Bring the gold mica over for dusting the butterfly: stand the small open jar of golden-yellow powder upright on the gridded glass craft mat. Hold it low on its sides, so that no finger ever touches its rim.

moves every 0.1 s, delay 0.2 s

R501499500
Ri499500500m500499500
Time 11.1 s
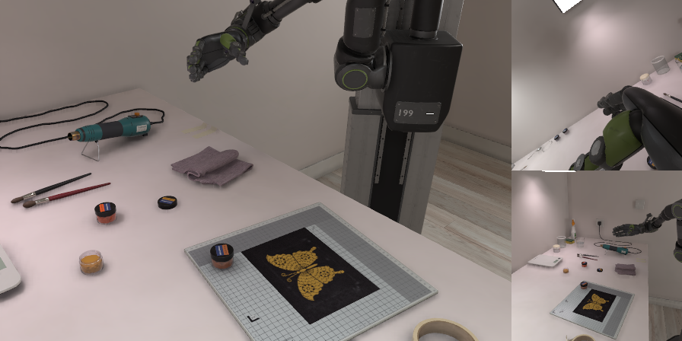C529 R481571492521520404402501479083t516498613i525600610m507602614r489602610l471598591e559528515

Ri497500500m499483499r499492502l500498501
Ri494500500m499459487r498467499l501481506
Ri494500499m499451466r499446480l502457498
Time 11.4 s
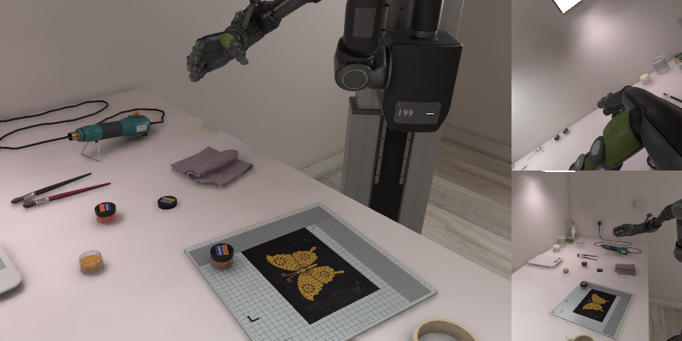C529 R481571492521520404402501479083t516498613i525600610m507601614r489602610l471597591e559528515

Ri495500499m500467462r500454457l503449477
Rm500486472r501476456l503465464
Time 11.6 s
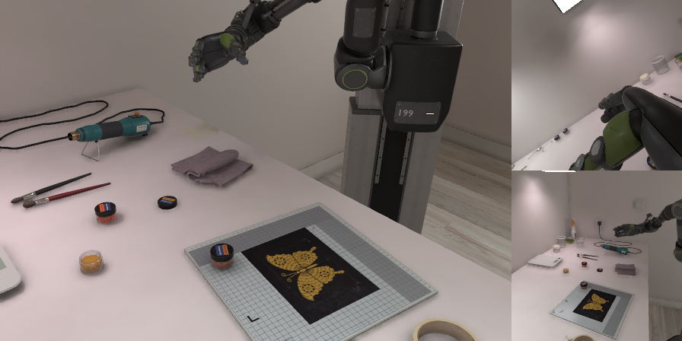C529 R481571492521520404402501479073t516498613i521600610m506574609r487581612l471587595e559528515

Rm501497488r501497471l501487469
Rm501498494r500501489l500499486
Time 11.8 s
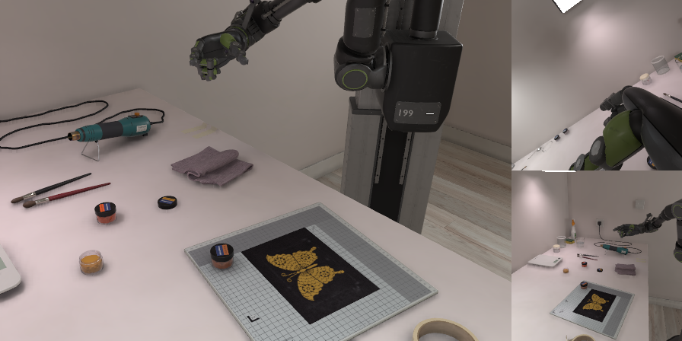C529 R481571492521520404402501479061t516498613i518600609m506551578r488545575l474544575e559528515

Rm501500495l500501494
R497501497502501501500t500506500i499495502e497503493
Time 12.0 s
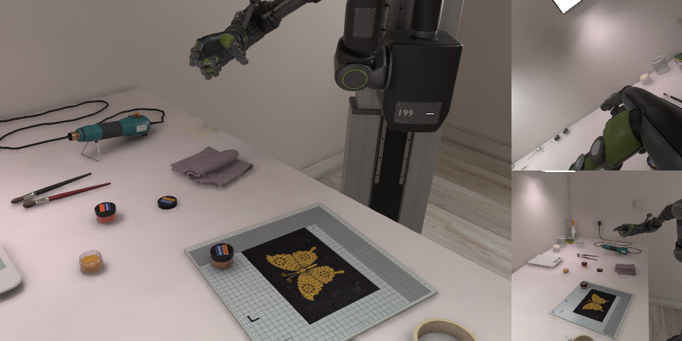C529 R481571492521520404402501479061t516498613i517600609m506550575r488546566l474543562e559528515

R490503493504502503500t500512500i499490503r500500499e493507483
R479506486507504506500e489511477
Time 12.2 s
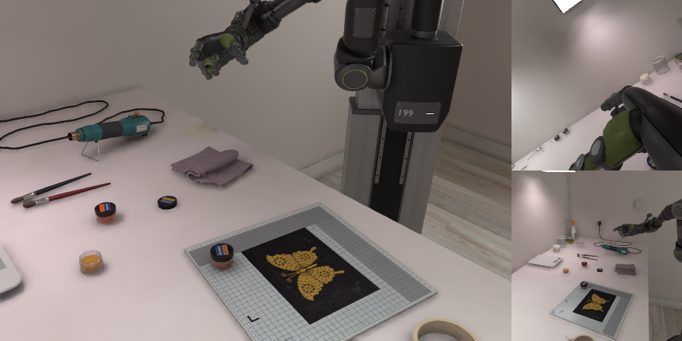C529 R481571492520521404402501480060t516499613i517600609m507550571r488546564l474544559e559529514

R468509480510505508500t500510500i500491502e486513477
R461512475512507510500t500504500i500498501
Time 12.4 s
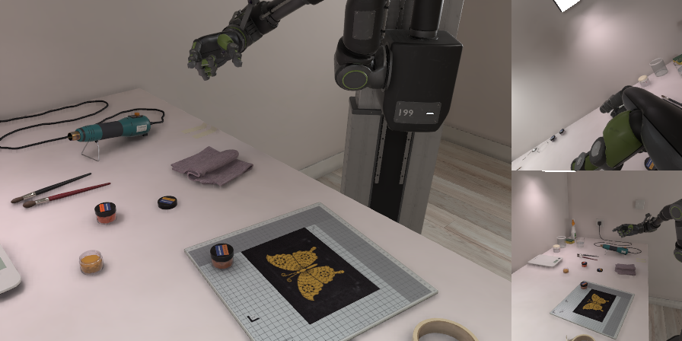C529 R477572489518526405402499482048t516507614i516592611m507550571r488546564l474544558e557531509

R457514471513508511500t501518499i501486502m500499498r500500498l500500498
R457515468512509511500t500502500i500499500m499500500r501500500l500499500
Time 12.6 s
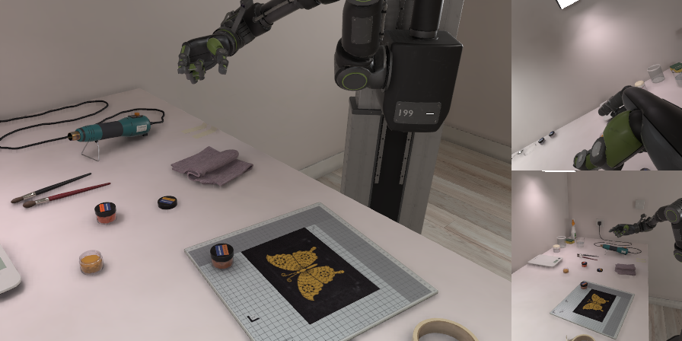C529 R469575485512534407401494485042t516511614i517589612m507550571r488546564l474544558e554533505

R457516465512509510500t500507499i500492501e485516481
R459518464511510509500t499494500i499504499m500500501r500500501l500500501
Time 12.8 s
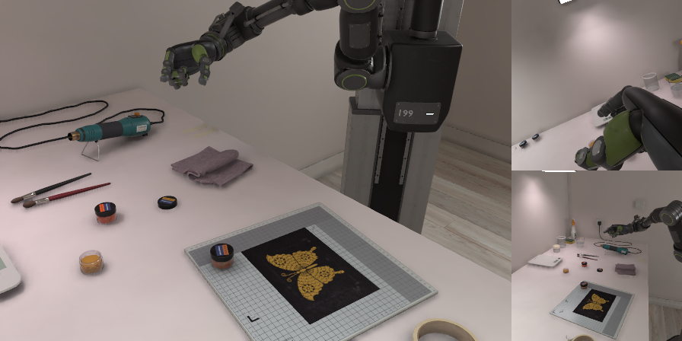C529 R462577481507541409401490488033t516517613i517584613m507550570r488546563l474544557e552535503

R460520463510510508500t500496500
R463523462509511507500
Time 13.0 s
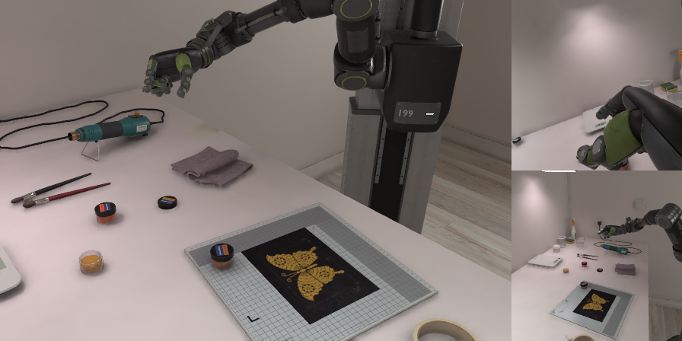C529 R454581474499548412401485493031t516518613i517582613m506550570r489546563l474543558e549538499

R466526462508511505500
R469530462507512503500
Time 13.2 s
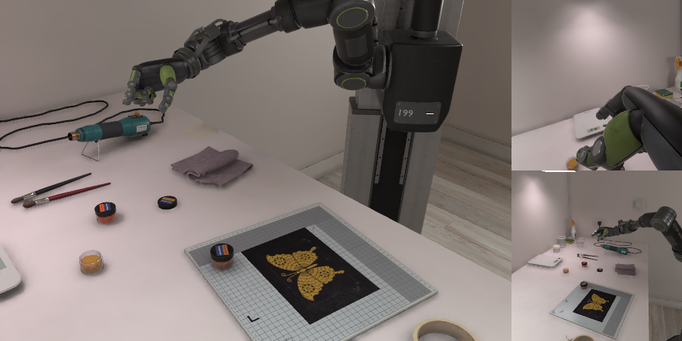C529 R445585467491554416402480497035t516515613i517582613m506550571r488546563l474544558e546542496

R472533462507513501500
R477538464506514498500e490531483
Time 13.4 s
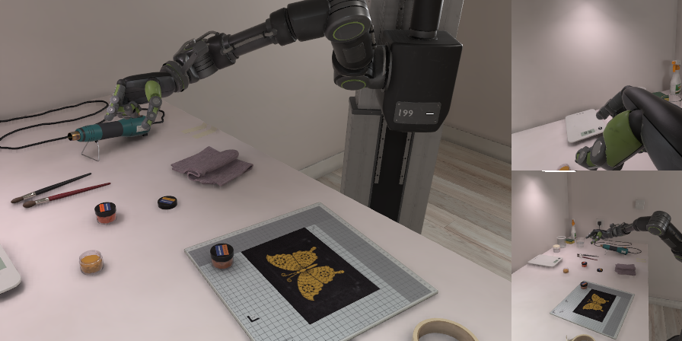C529 R437593458483559421403477505036t516514613i517582613m507550571r488546563l474544558e542549490

R482542467506515494500e488527488
R487546471505515491500
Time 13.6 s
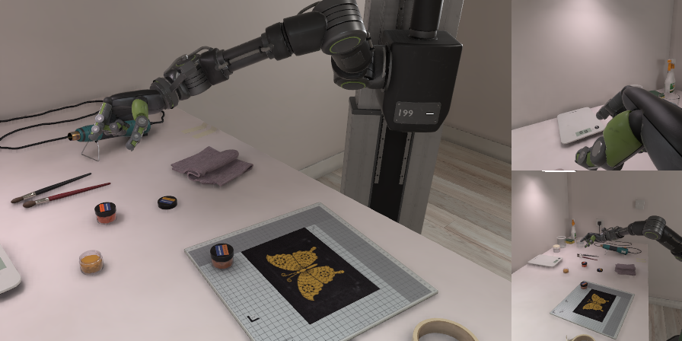C529 R432598453478561424403477510036t516514613i517582613m507550571r488546563l474544558e541552488

R492547475505515488500e470502514
R498545480504513487500e456491531
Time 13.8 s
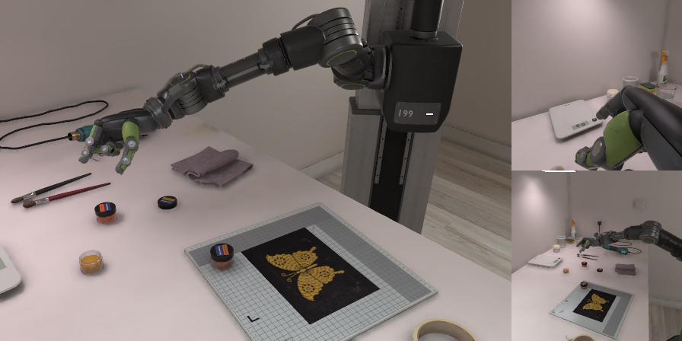C529 R429607447474565429403482519036t516514613i517582613m507550571r488546563l474544558e539558486

R502538483503512486500e450494540
R506530488502509487500
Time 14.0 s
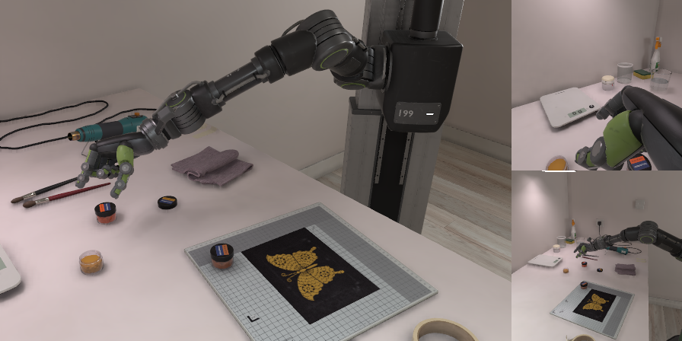C529 R427617442473570434404490528036t516514613i517582613m507550571r488546563l474544558e534559487

R507522492502506488500
R506514495501503492500
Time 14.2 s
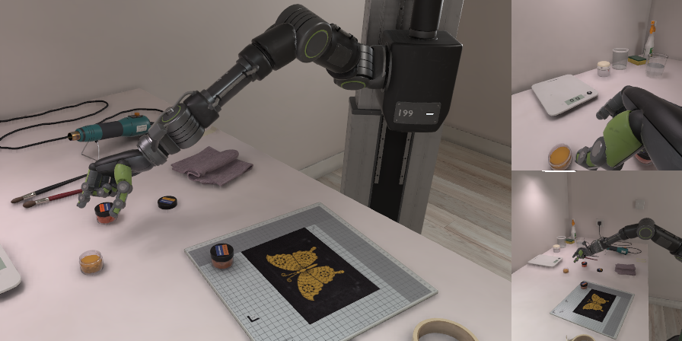C529 R427625439475573437406498535036t516514613i517582613m507550571r488546563l474544558e524558495

hold
hold
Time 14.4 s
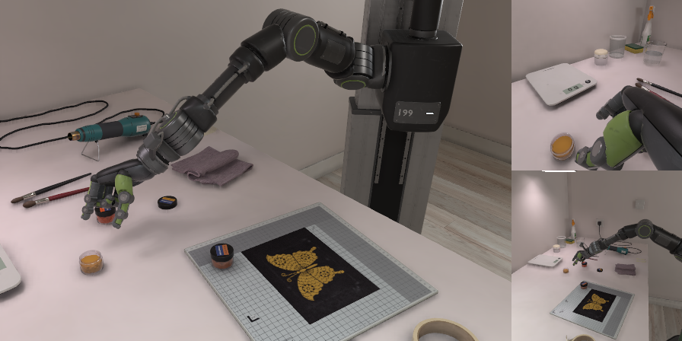C529 R429629438479576438408505539036t516514613i517582613m507550571r488546563l474544558e517560501

hold
hold
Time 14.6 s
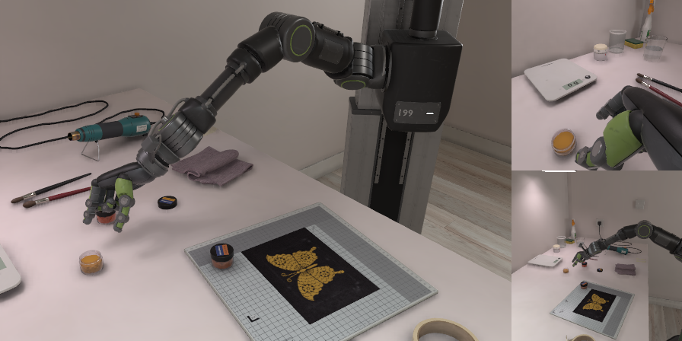C529 R429630437479576438408506539036t516514613i517582613m507550571r488546563l474544558e517561501

hold
R501498502
R502498502
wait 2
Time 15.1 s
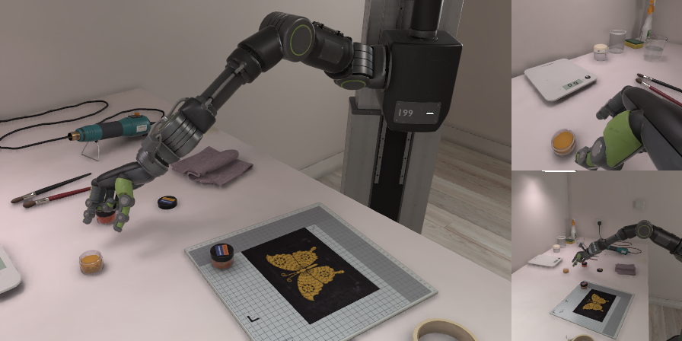C529 R429630438479576438408506539036t516514613i517582613m507550571r488546563l474544558e517560501

hold
hold
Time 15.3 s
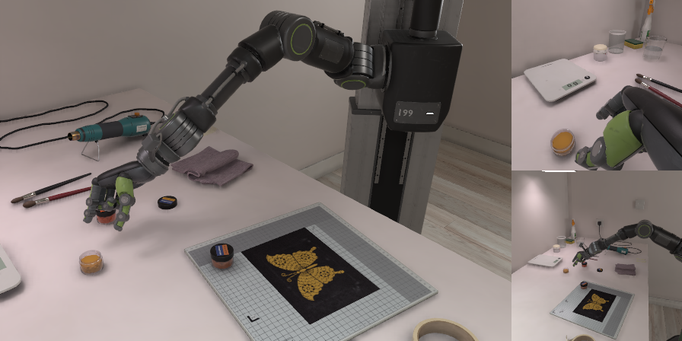C529 R429630438479576438408506539036t516514613i517582613m507550571r488546563l474544558e517560501

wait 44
R500503496
R499509490
R498515484
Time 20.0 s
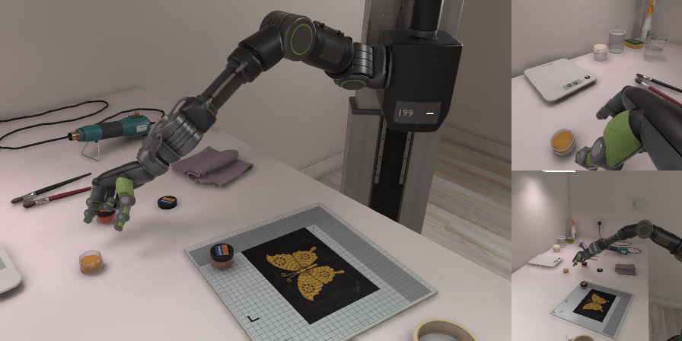C529 R429630438479576438408506539036t516514613i517582613m507550571r488546563l474544558e517560501

R497517481
R497517482
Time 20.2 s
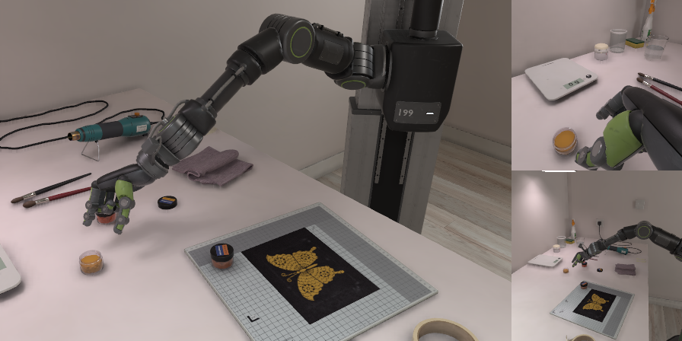C529 R429631436479576438408506539036t516514613i517582613m507550571r488546563l474544558e517562500

R497515484
R497513487
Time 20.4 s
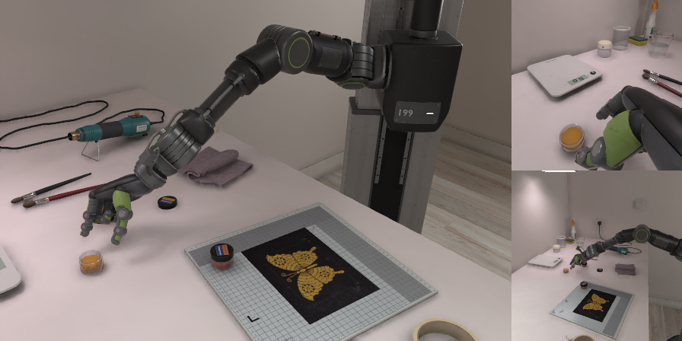C529 R428635432479576438408506539036t516514613i517582613m507550571r488546563l474544558e516568498

R497510490
R498507494
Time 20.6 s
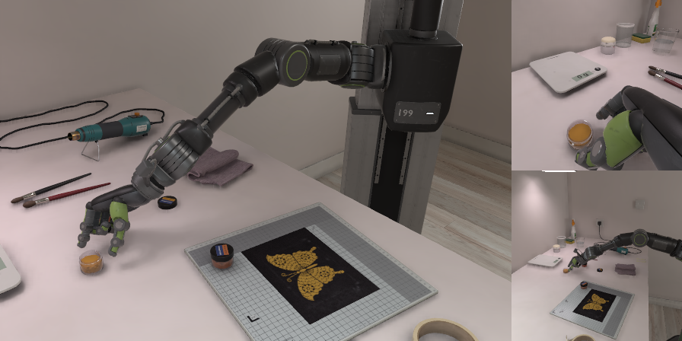C529 R427638429479576439408506539036t516514613i517582613m507550571r488546563l474544558e515574497

R499504496
hold
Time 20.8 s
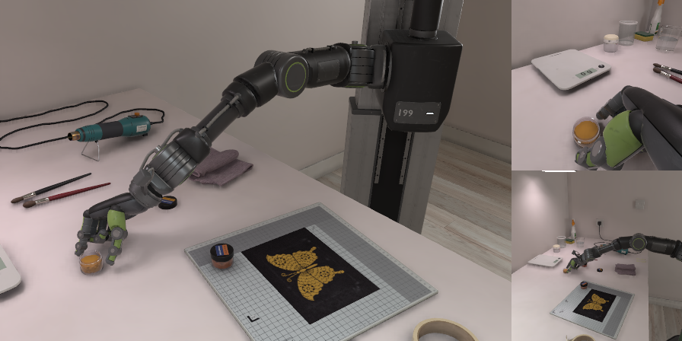C529 R426641426479576438408506539036t516514613i517582613m507550571r488546563l474544558e514580496

R501500499
hold
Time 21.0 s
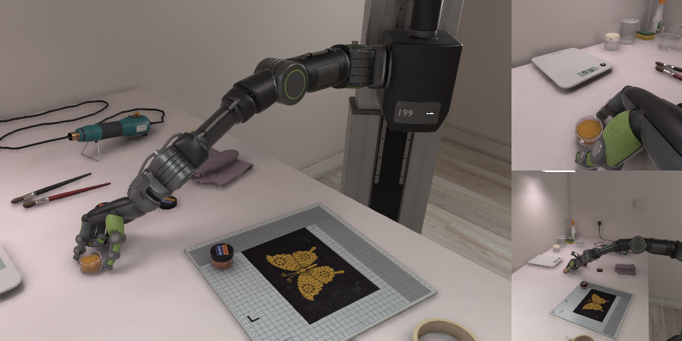C529 R426642426479576438408506539036t516514613i517582613m507550571r488546563l474544558e514583495

Rt500504500i501496500
Rt500509500i501491500
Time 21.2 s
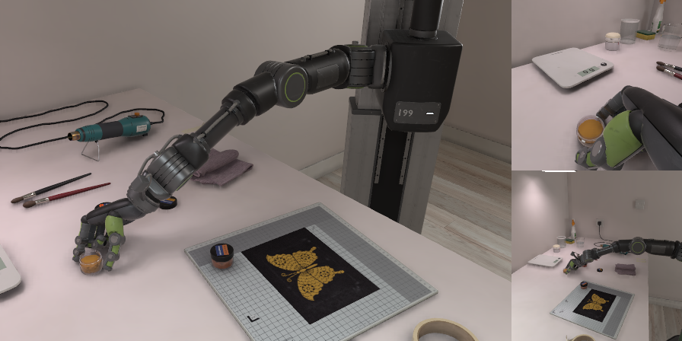C529 R425642425479576438408506539036t516514613i517582613m507550571r488546563l474544558e514584495

Rt500513500i501488500
Rt500512500i501494500
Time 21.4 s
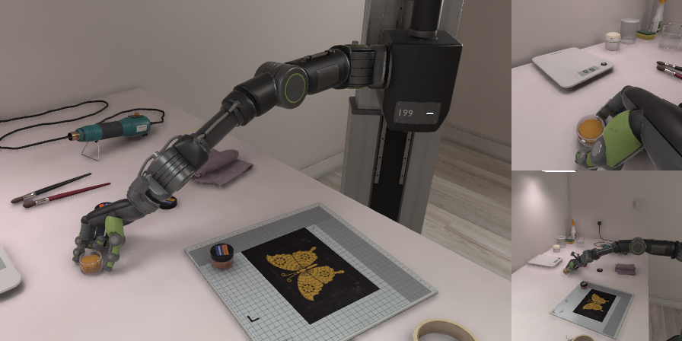C529 R425642425479576438408506539035t516514613i517581613m507550571r488546563l474544558e514584495

Rt500501500i500497500
Rt501506498i501492499m500500499r500500499l500500499
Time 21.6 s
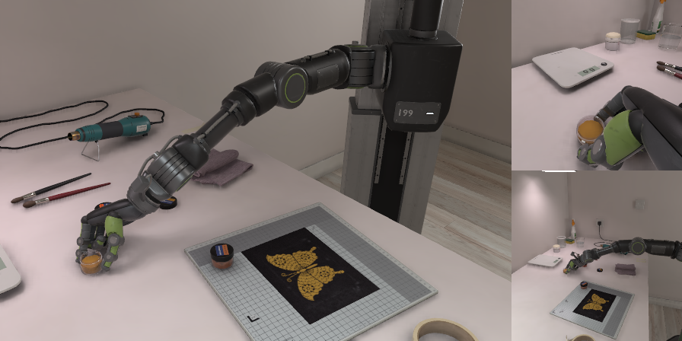C529 R425642425479576438408506539025t516520614i518572613m507550571r488546563l474544558e514584495

Rt501511497i502487498m500500497r500500497l501500498
Rt501513497i502486498
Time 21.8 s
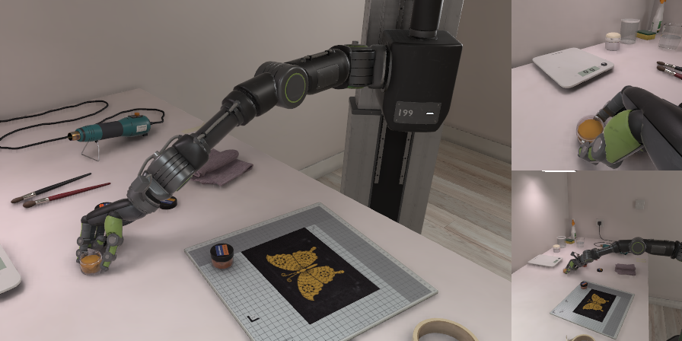C529 R425642425479576438408506539024t516521614i518573613m507550571r488546563l474544558e514584495

Rm500500497l501500498
Rm500500497r500500498l500500498
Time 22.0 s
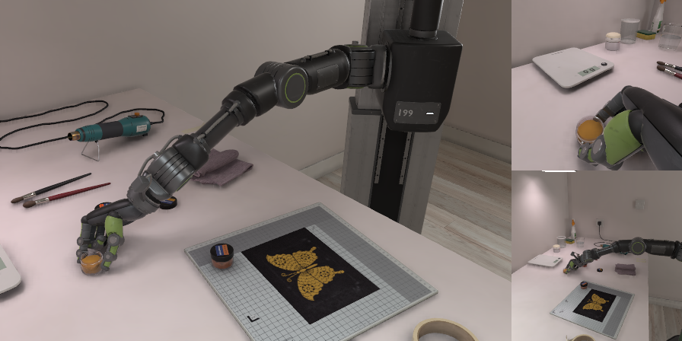C529 R425642425479576438408506539024t516520613i518571613m507550570r488546562l474544557e514584495

Rt501514498r500500498l500500498
Rm500500497r500500498l500500498
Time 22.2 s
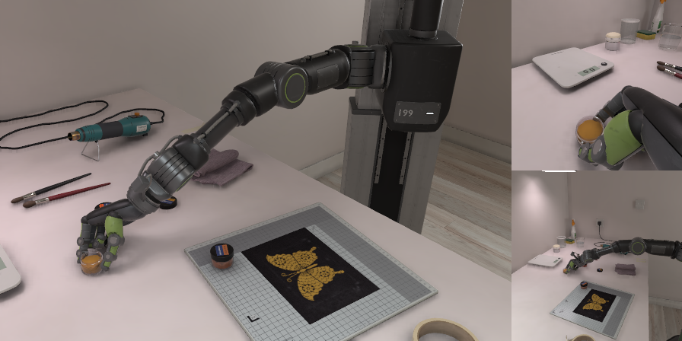C529 R425642425479576438408506539023t516521613i518570613m507550568r488546561l475544556e514584495

hold
Ri502487498m500500498r500500498l500500498
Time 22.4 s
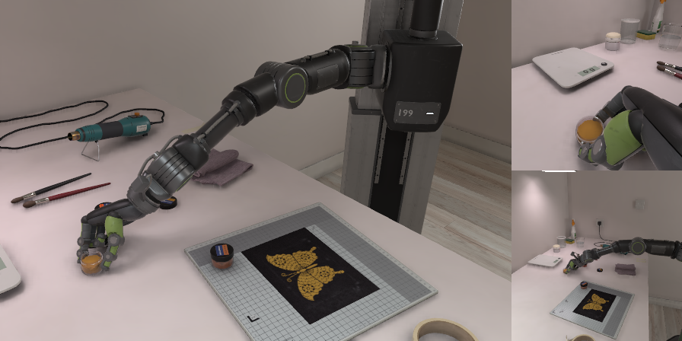C529 R425642425479576438408506539023t516520613i518570613m507550566r488546560l475544555e514584495

Rt502515497m500500498r500500498
hold
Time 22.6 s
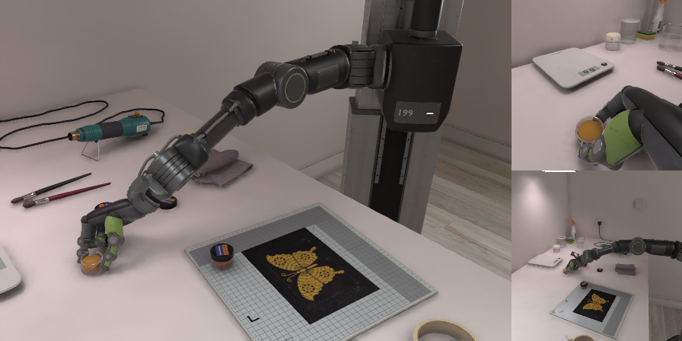C529 R425642425479576438408506539023t515520614i518570613m507550564r488546559l475544554e514584495

hold
R501495501i501487498m500500498r500501499l500501499
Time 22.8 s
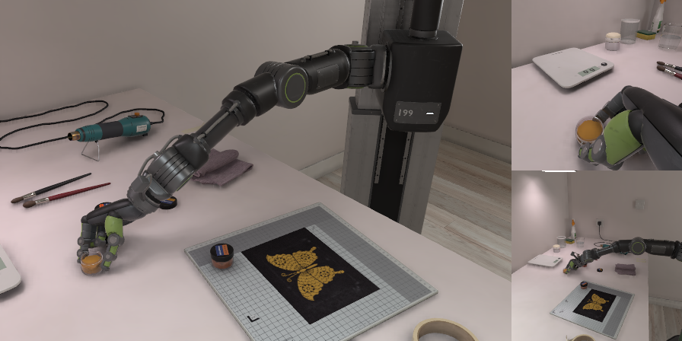C529 R425642425479576438408506539023t515520614i519570613m507550563r488546558l474544553e514584495

R501489501
R503479501
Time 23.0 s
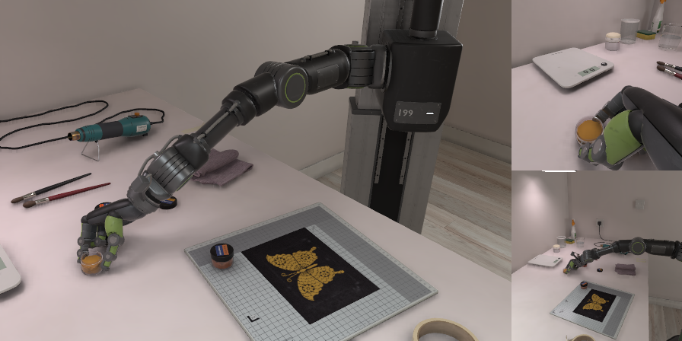C529 R425642425479576438408506539023t515520614i519570613m507550563r488546557l474544552e514584495

R505471500
R509468499r500501499l500501499
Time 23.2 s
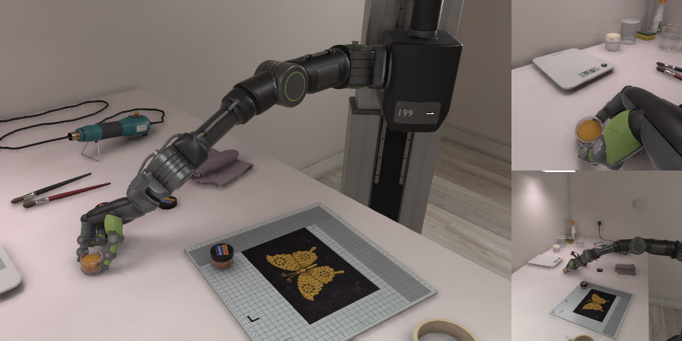C529 R425640425479576438408506539023t515520614i518569613m507550561r488547556l474545552e514581496

R511471498
R510479498
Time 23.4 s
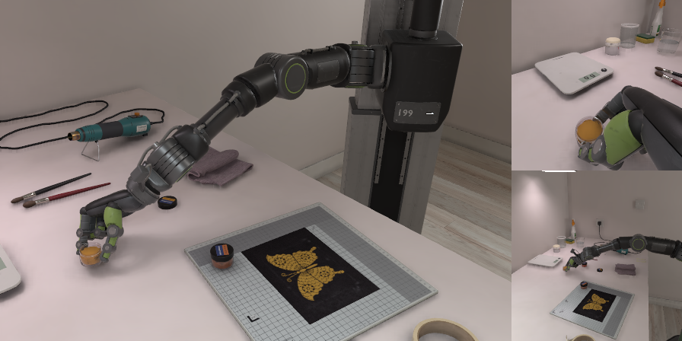C529 R426636425479576438408506538023t515520614i518569613m507550561r488547556l474545551e514578496

hold
R502497501
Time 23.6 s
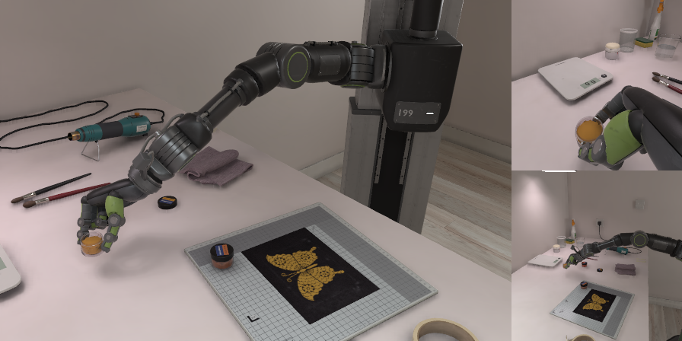C529 R428630425479576438408506539023t515520614i518569613m507550561r488548556l474546551e515573496

hold
hold
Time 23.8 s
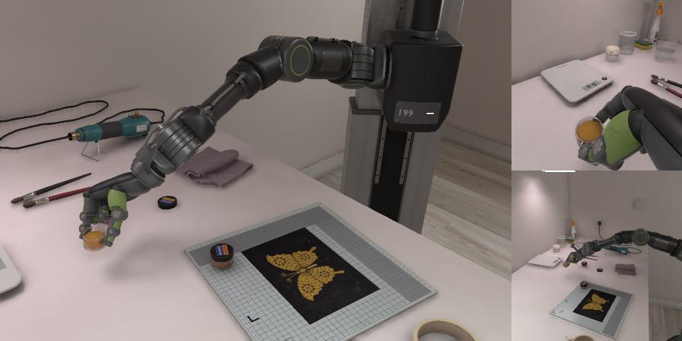C529 R429628424479576438408506539023t515520614i518569613m507550561r488548555l474546551e516571496

hold
hold
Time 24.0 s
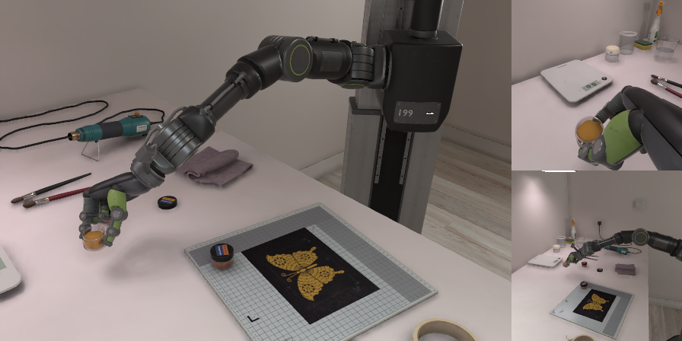C529 R429628424479576438408506539023t515520614i518569613m507550561r488548555l474546551e516571496

hold
hold
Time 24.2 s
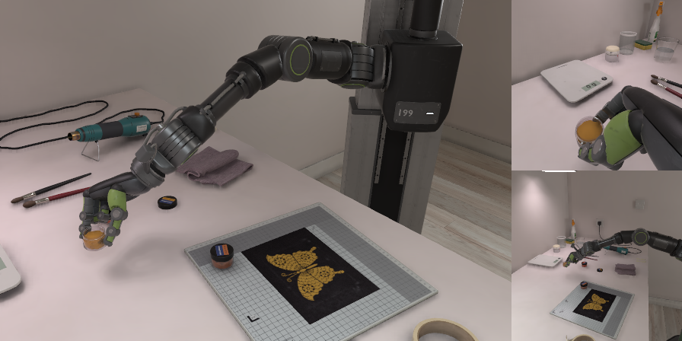C529 R429628424479576438408506539023t515520614i518569613m507550561r488548555l474546551e516570496

hold
R509497498
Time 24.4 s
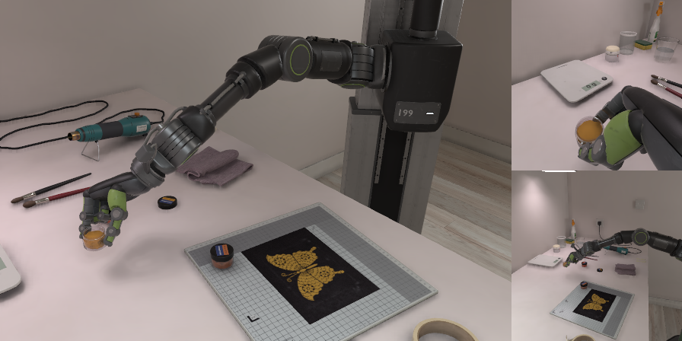C529 R429628424479576438408506539023t515520614i518569613m507550561r488548555l474546551e516570496

R519495495e507487499
R534492490500499500500
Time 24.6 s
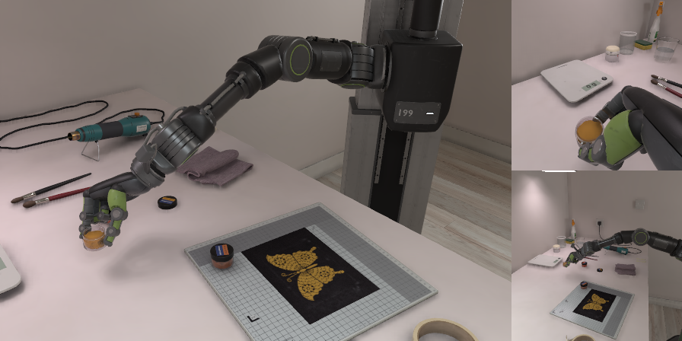C529 R429628424479576438408506539023t515520614i518569613m507550561r488548555l474546551e516570496

R545491488500498500500
R553491485501497500500
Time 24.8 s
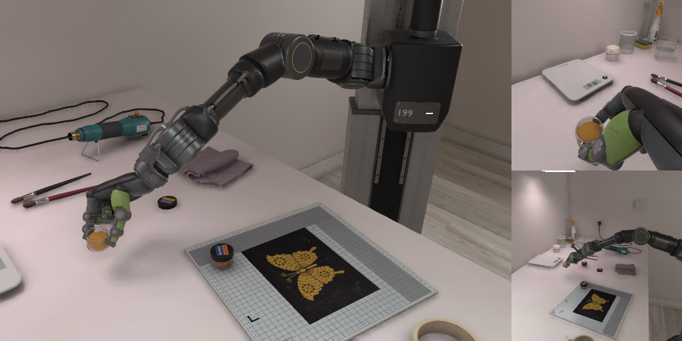C529 R432627423479576438408506539023t515520614i518569613m507550561r488548555l474546551e517568496

R557493484501497500500
R558495484500496500500
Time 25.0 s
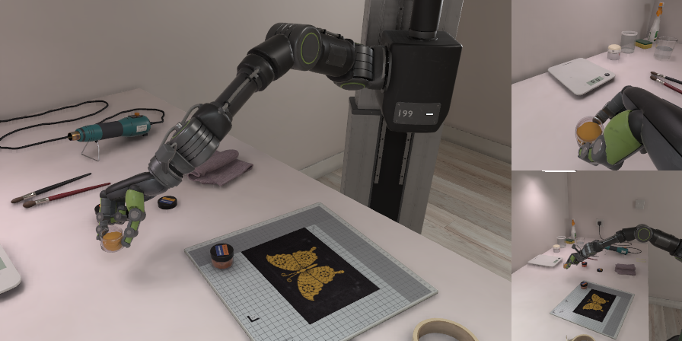C529 R440626420480576438407506537023t515520614i518569613m507550561r488548555l474546551e522562495

R559496483500495500500e533481493
R559498483500494500500e531486494
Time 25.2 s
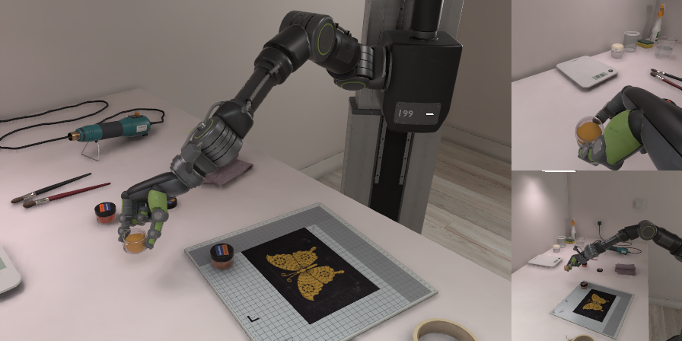C529 R451625417481576438407506536023t515520614i518569613m507550561r488548555l474546551e528557492

R560500483500495500500e531489494
R559504483500495500500
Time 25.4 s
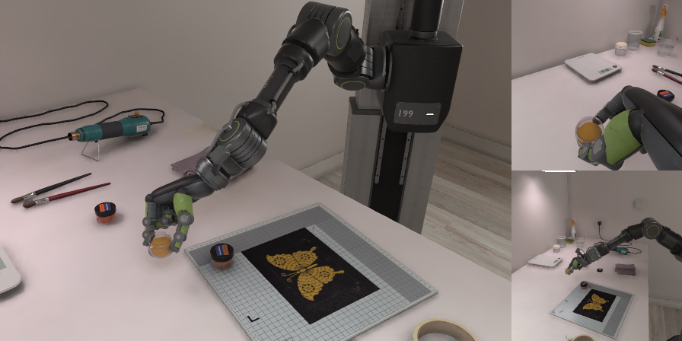C529 R462624413483576437406506533023t515520614i518569613m507550561r488548555l474546551e535553490

R557506483500496500500
R552512485
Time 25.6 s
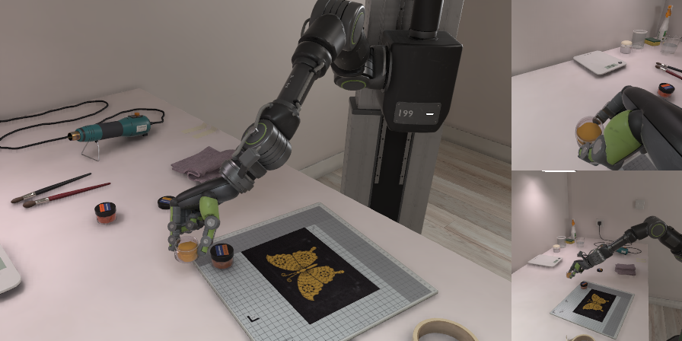C529 R473624410485576437405506529023t515520614i518569613m507550561r488548555l474546551e542551489

R545516488
R534521491501499499500
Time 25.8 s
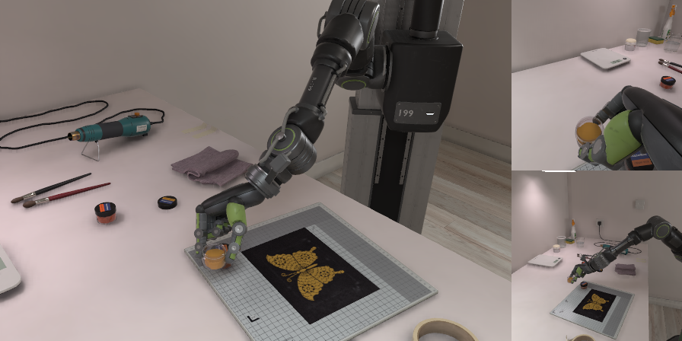C529 R487626405487576436404506526023t515520614i518569613m507550561r488548555l474546551e551551486

R523524493
R513524497
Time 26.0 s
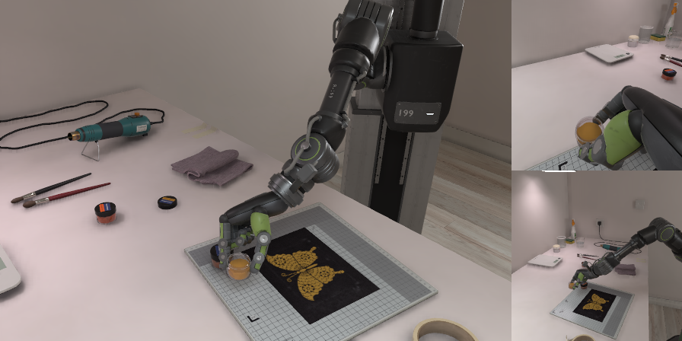C529 R493628403487576436404505526023t515520614i518569613m507550561r488548555l474546551e554552485

R507521499
R503515501
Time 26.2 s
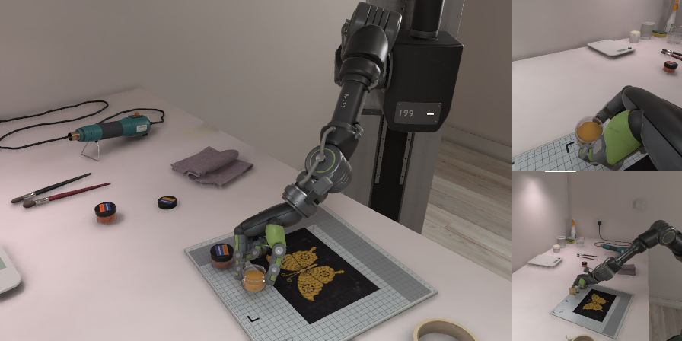C529 R499635401488576437403506525023t515520614i518569613m507550561r488548555l474546551e557556482

R501510501
R501505501
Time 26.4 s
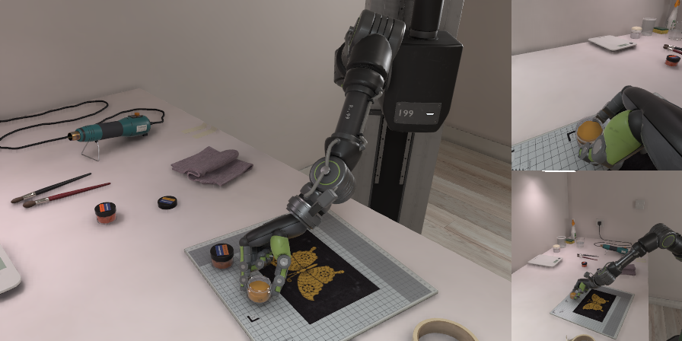C529 R499638401488576437403506525023t515520614i518569613m507550561r488548555l474546551e558558481

hold
hold
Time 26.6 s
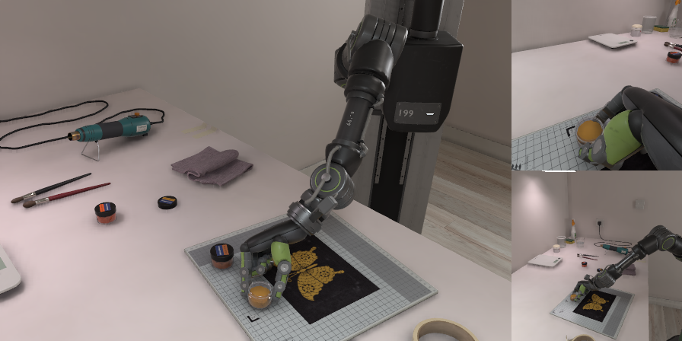C529 R500640401488576437403506525023t515520614i518569613m507550561r488548555l474546551e558559480

hold
hold
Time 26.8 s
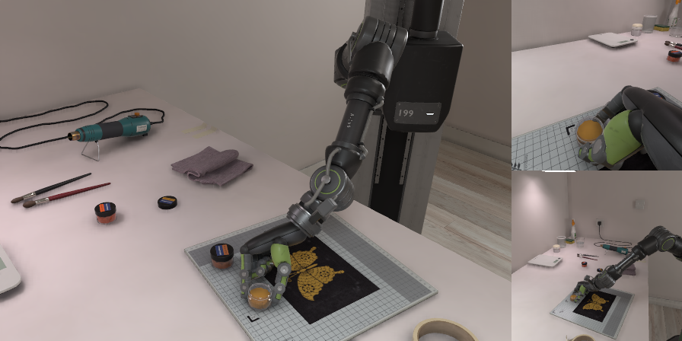C529 R500641401488576436403506525023t516520614i518569613m507550561r488548555l474546551e558560480

hold
hold
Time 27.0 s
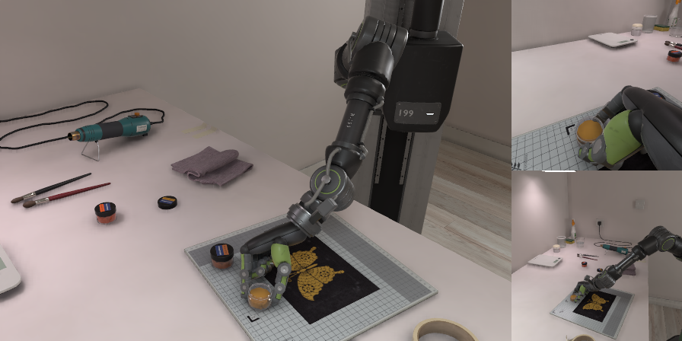C529 R500641401488576436403506525023t516520614i518569613m507550561r488548555l474546551e558560480

hold
Rt501510498i501494499m500500502r500500501l500499501
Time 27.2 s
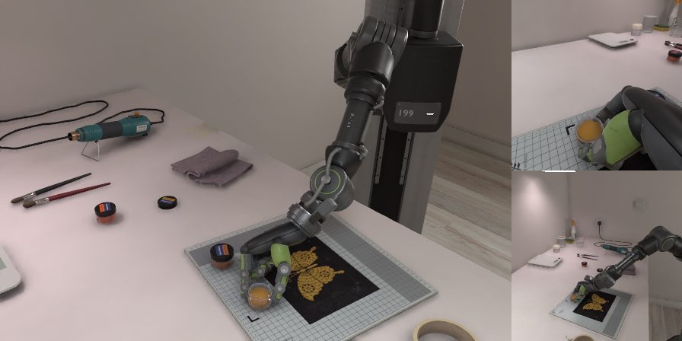C529 R500641401488576437403506525023t516520614i518569613m507550561r488548555l474546551e558560480

Rt501501499i499507500m500500506r500498503l501498503
Rt500494500i498516500m500500508r500499507l500499505
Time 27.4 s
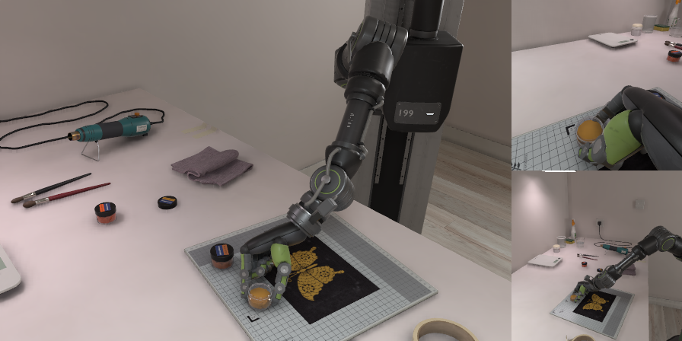C529 R500641401488576437403506525023t516520614i518569613m507550561r488548555l474546551e558560480

Rt500493500i498518499m500500507l500499506
Rt500493500i498516499m500500505
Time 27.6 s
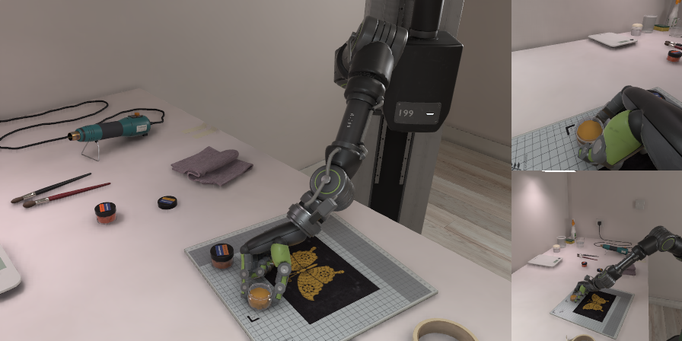C529 R500641401488576437403506525024t516519613i518570613m507550563r488547556l474545552e558560480

Rt500497500i499507499m500500502r500500503
Ri500502500l500500501
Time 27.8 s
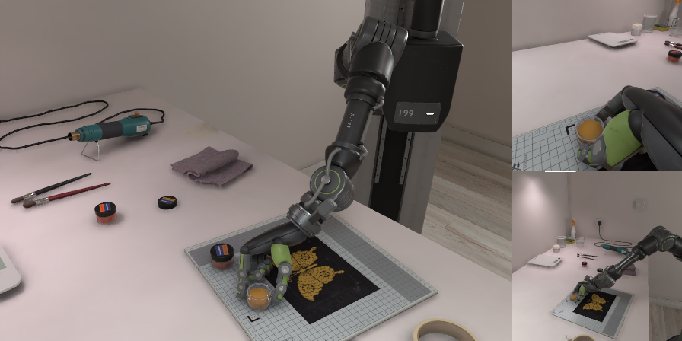C529 R500641401488576437403506525035t516515614i517583613m507550569r488546562l474544556e558560480

hold
hold
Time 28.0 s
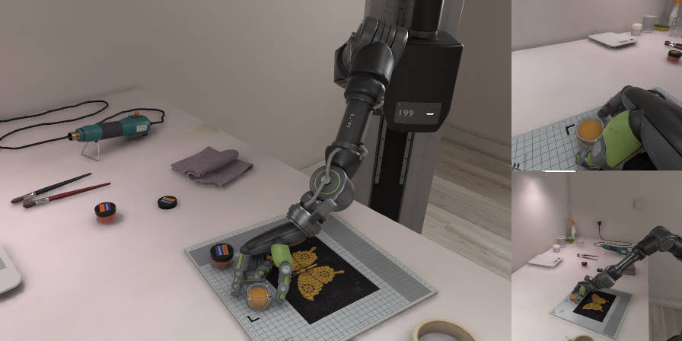C529 R500641401488576437403506525039t516513613i516587612m507550570r488547563l474544557e558560480

R502494505i500499500
R503488510
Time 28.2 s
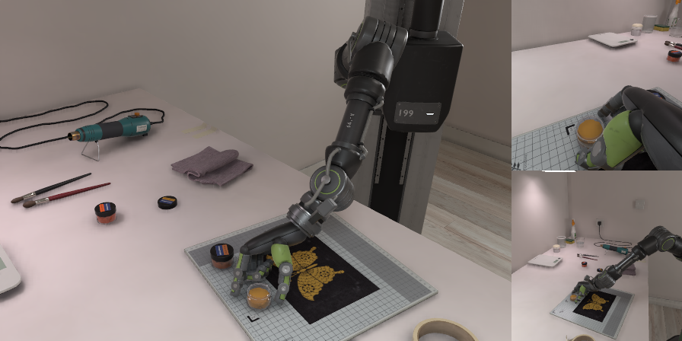C529 R500641401488576437403506525039t516513613i516587612m507550570r488546564l474544558e558560480

R505479517499500501500
R506471521t500498500i500504500
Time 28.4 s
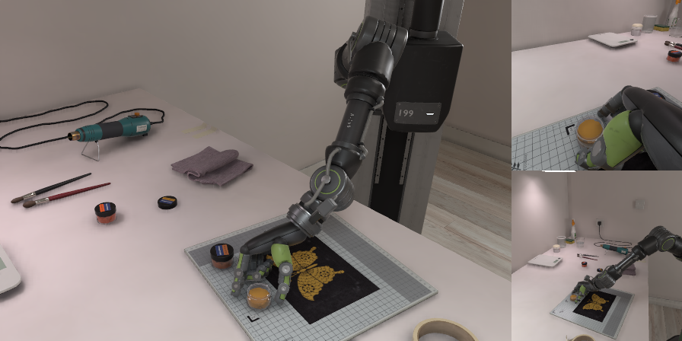C529 R500641401488576437403506525039t516513613i517586612m507550570r488546564l474544558e559559480

R506462522t500492500i500510498
R505455522t500491500i500510498
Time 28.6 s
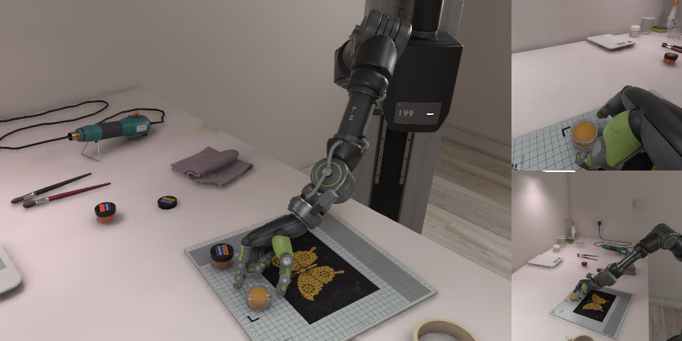C529 R500637404488576436403506525037t516513613i517584613m507550570r488546564l474544558e561556482

R505451519e494463533
R505451516
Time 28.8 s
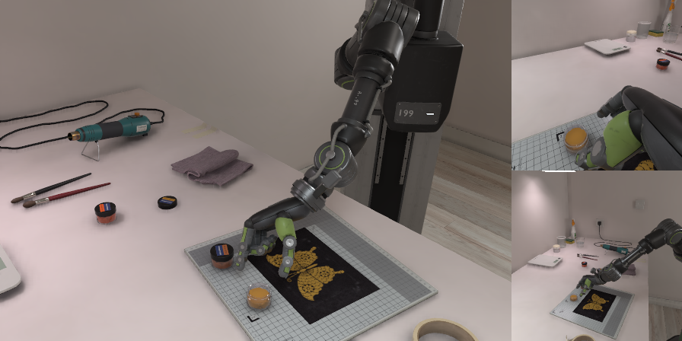C529 R501630408488576436403506525041t516511614i517588612m507550570r488546564l474544558e564550486

R504458511
R503469507
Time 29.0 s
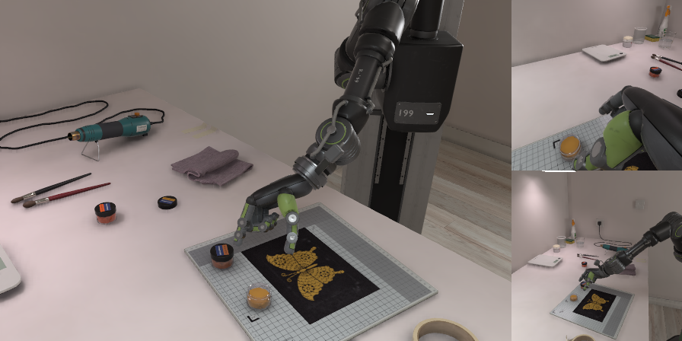C529 R503619413488576436403506525051t516505614i517594611m507550570r488546564l474544558e563540496

R502483503
hold
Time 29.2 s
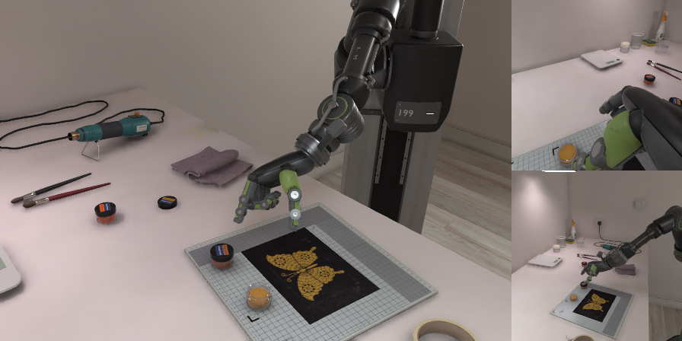C529 R503612415488576436403506525052t516504613i517594611m507550570r488546564l474544558e563537498

R501498500
hold
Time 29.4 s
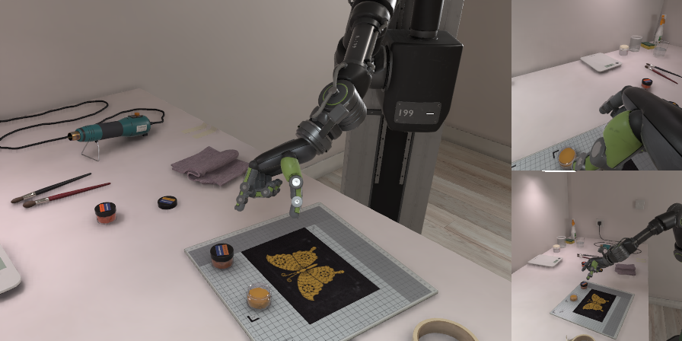C529 R503608416488576436403506525052t516504613i517594611m507550570r488546564l474544558e562535501

hold
hold
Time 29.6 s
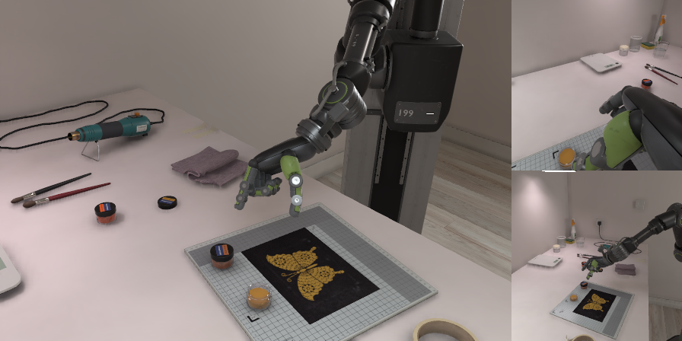C529 R503608415488576436403506525052t516504613i517594611m507550570r488546564l474544558e562535501

hold
hold
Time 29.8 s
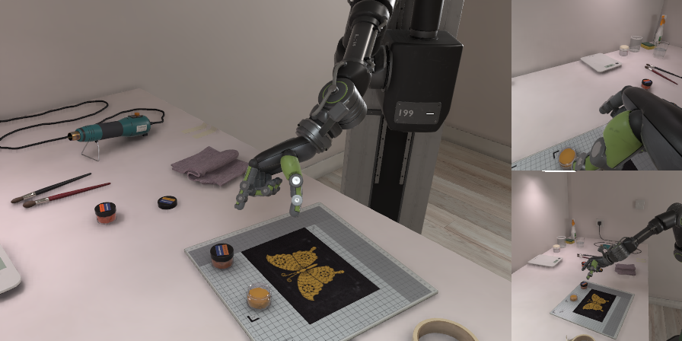C529 R503608415488576436403506525052t516504613i517594611m507550570r488546564l474544558e561535501

hold
hold
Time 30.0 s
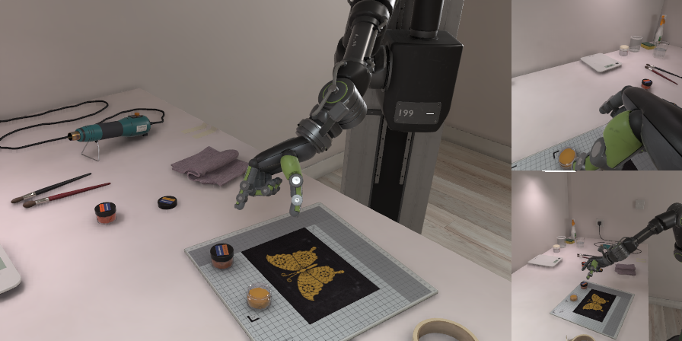C529 R503608415488576436403506525052t516504613i517594611m507550570r488546564l474544558e561535501

hold
hold
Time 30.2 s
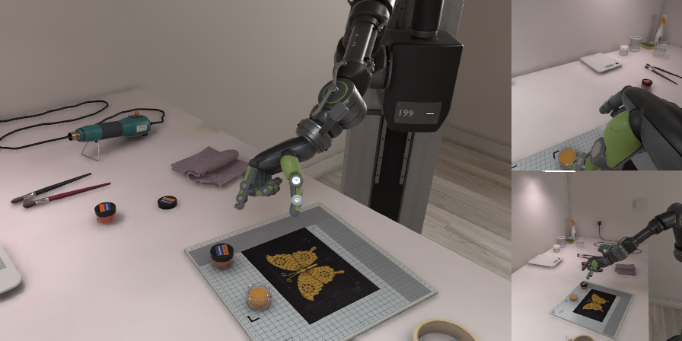C529 R503608415488576436403506525052t516504613i517594611m507550570r488546564l474544558e561535501

done
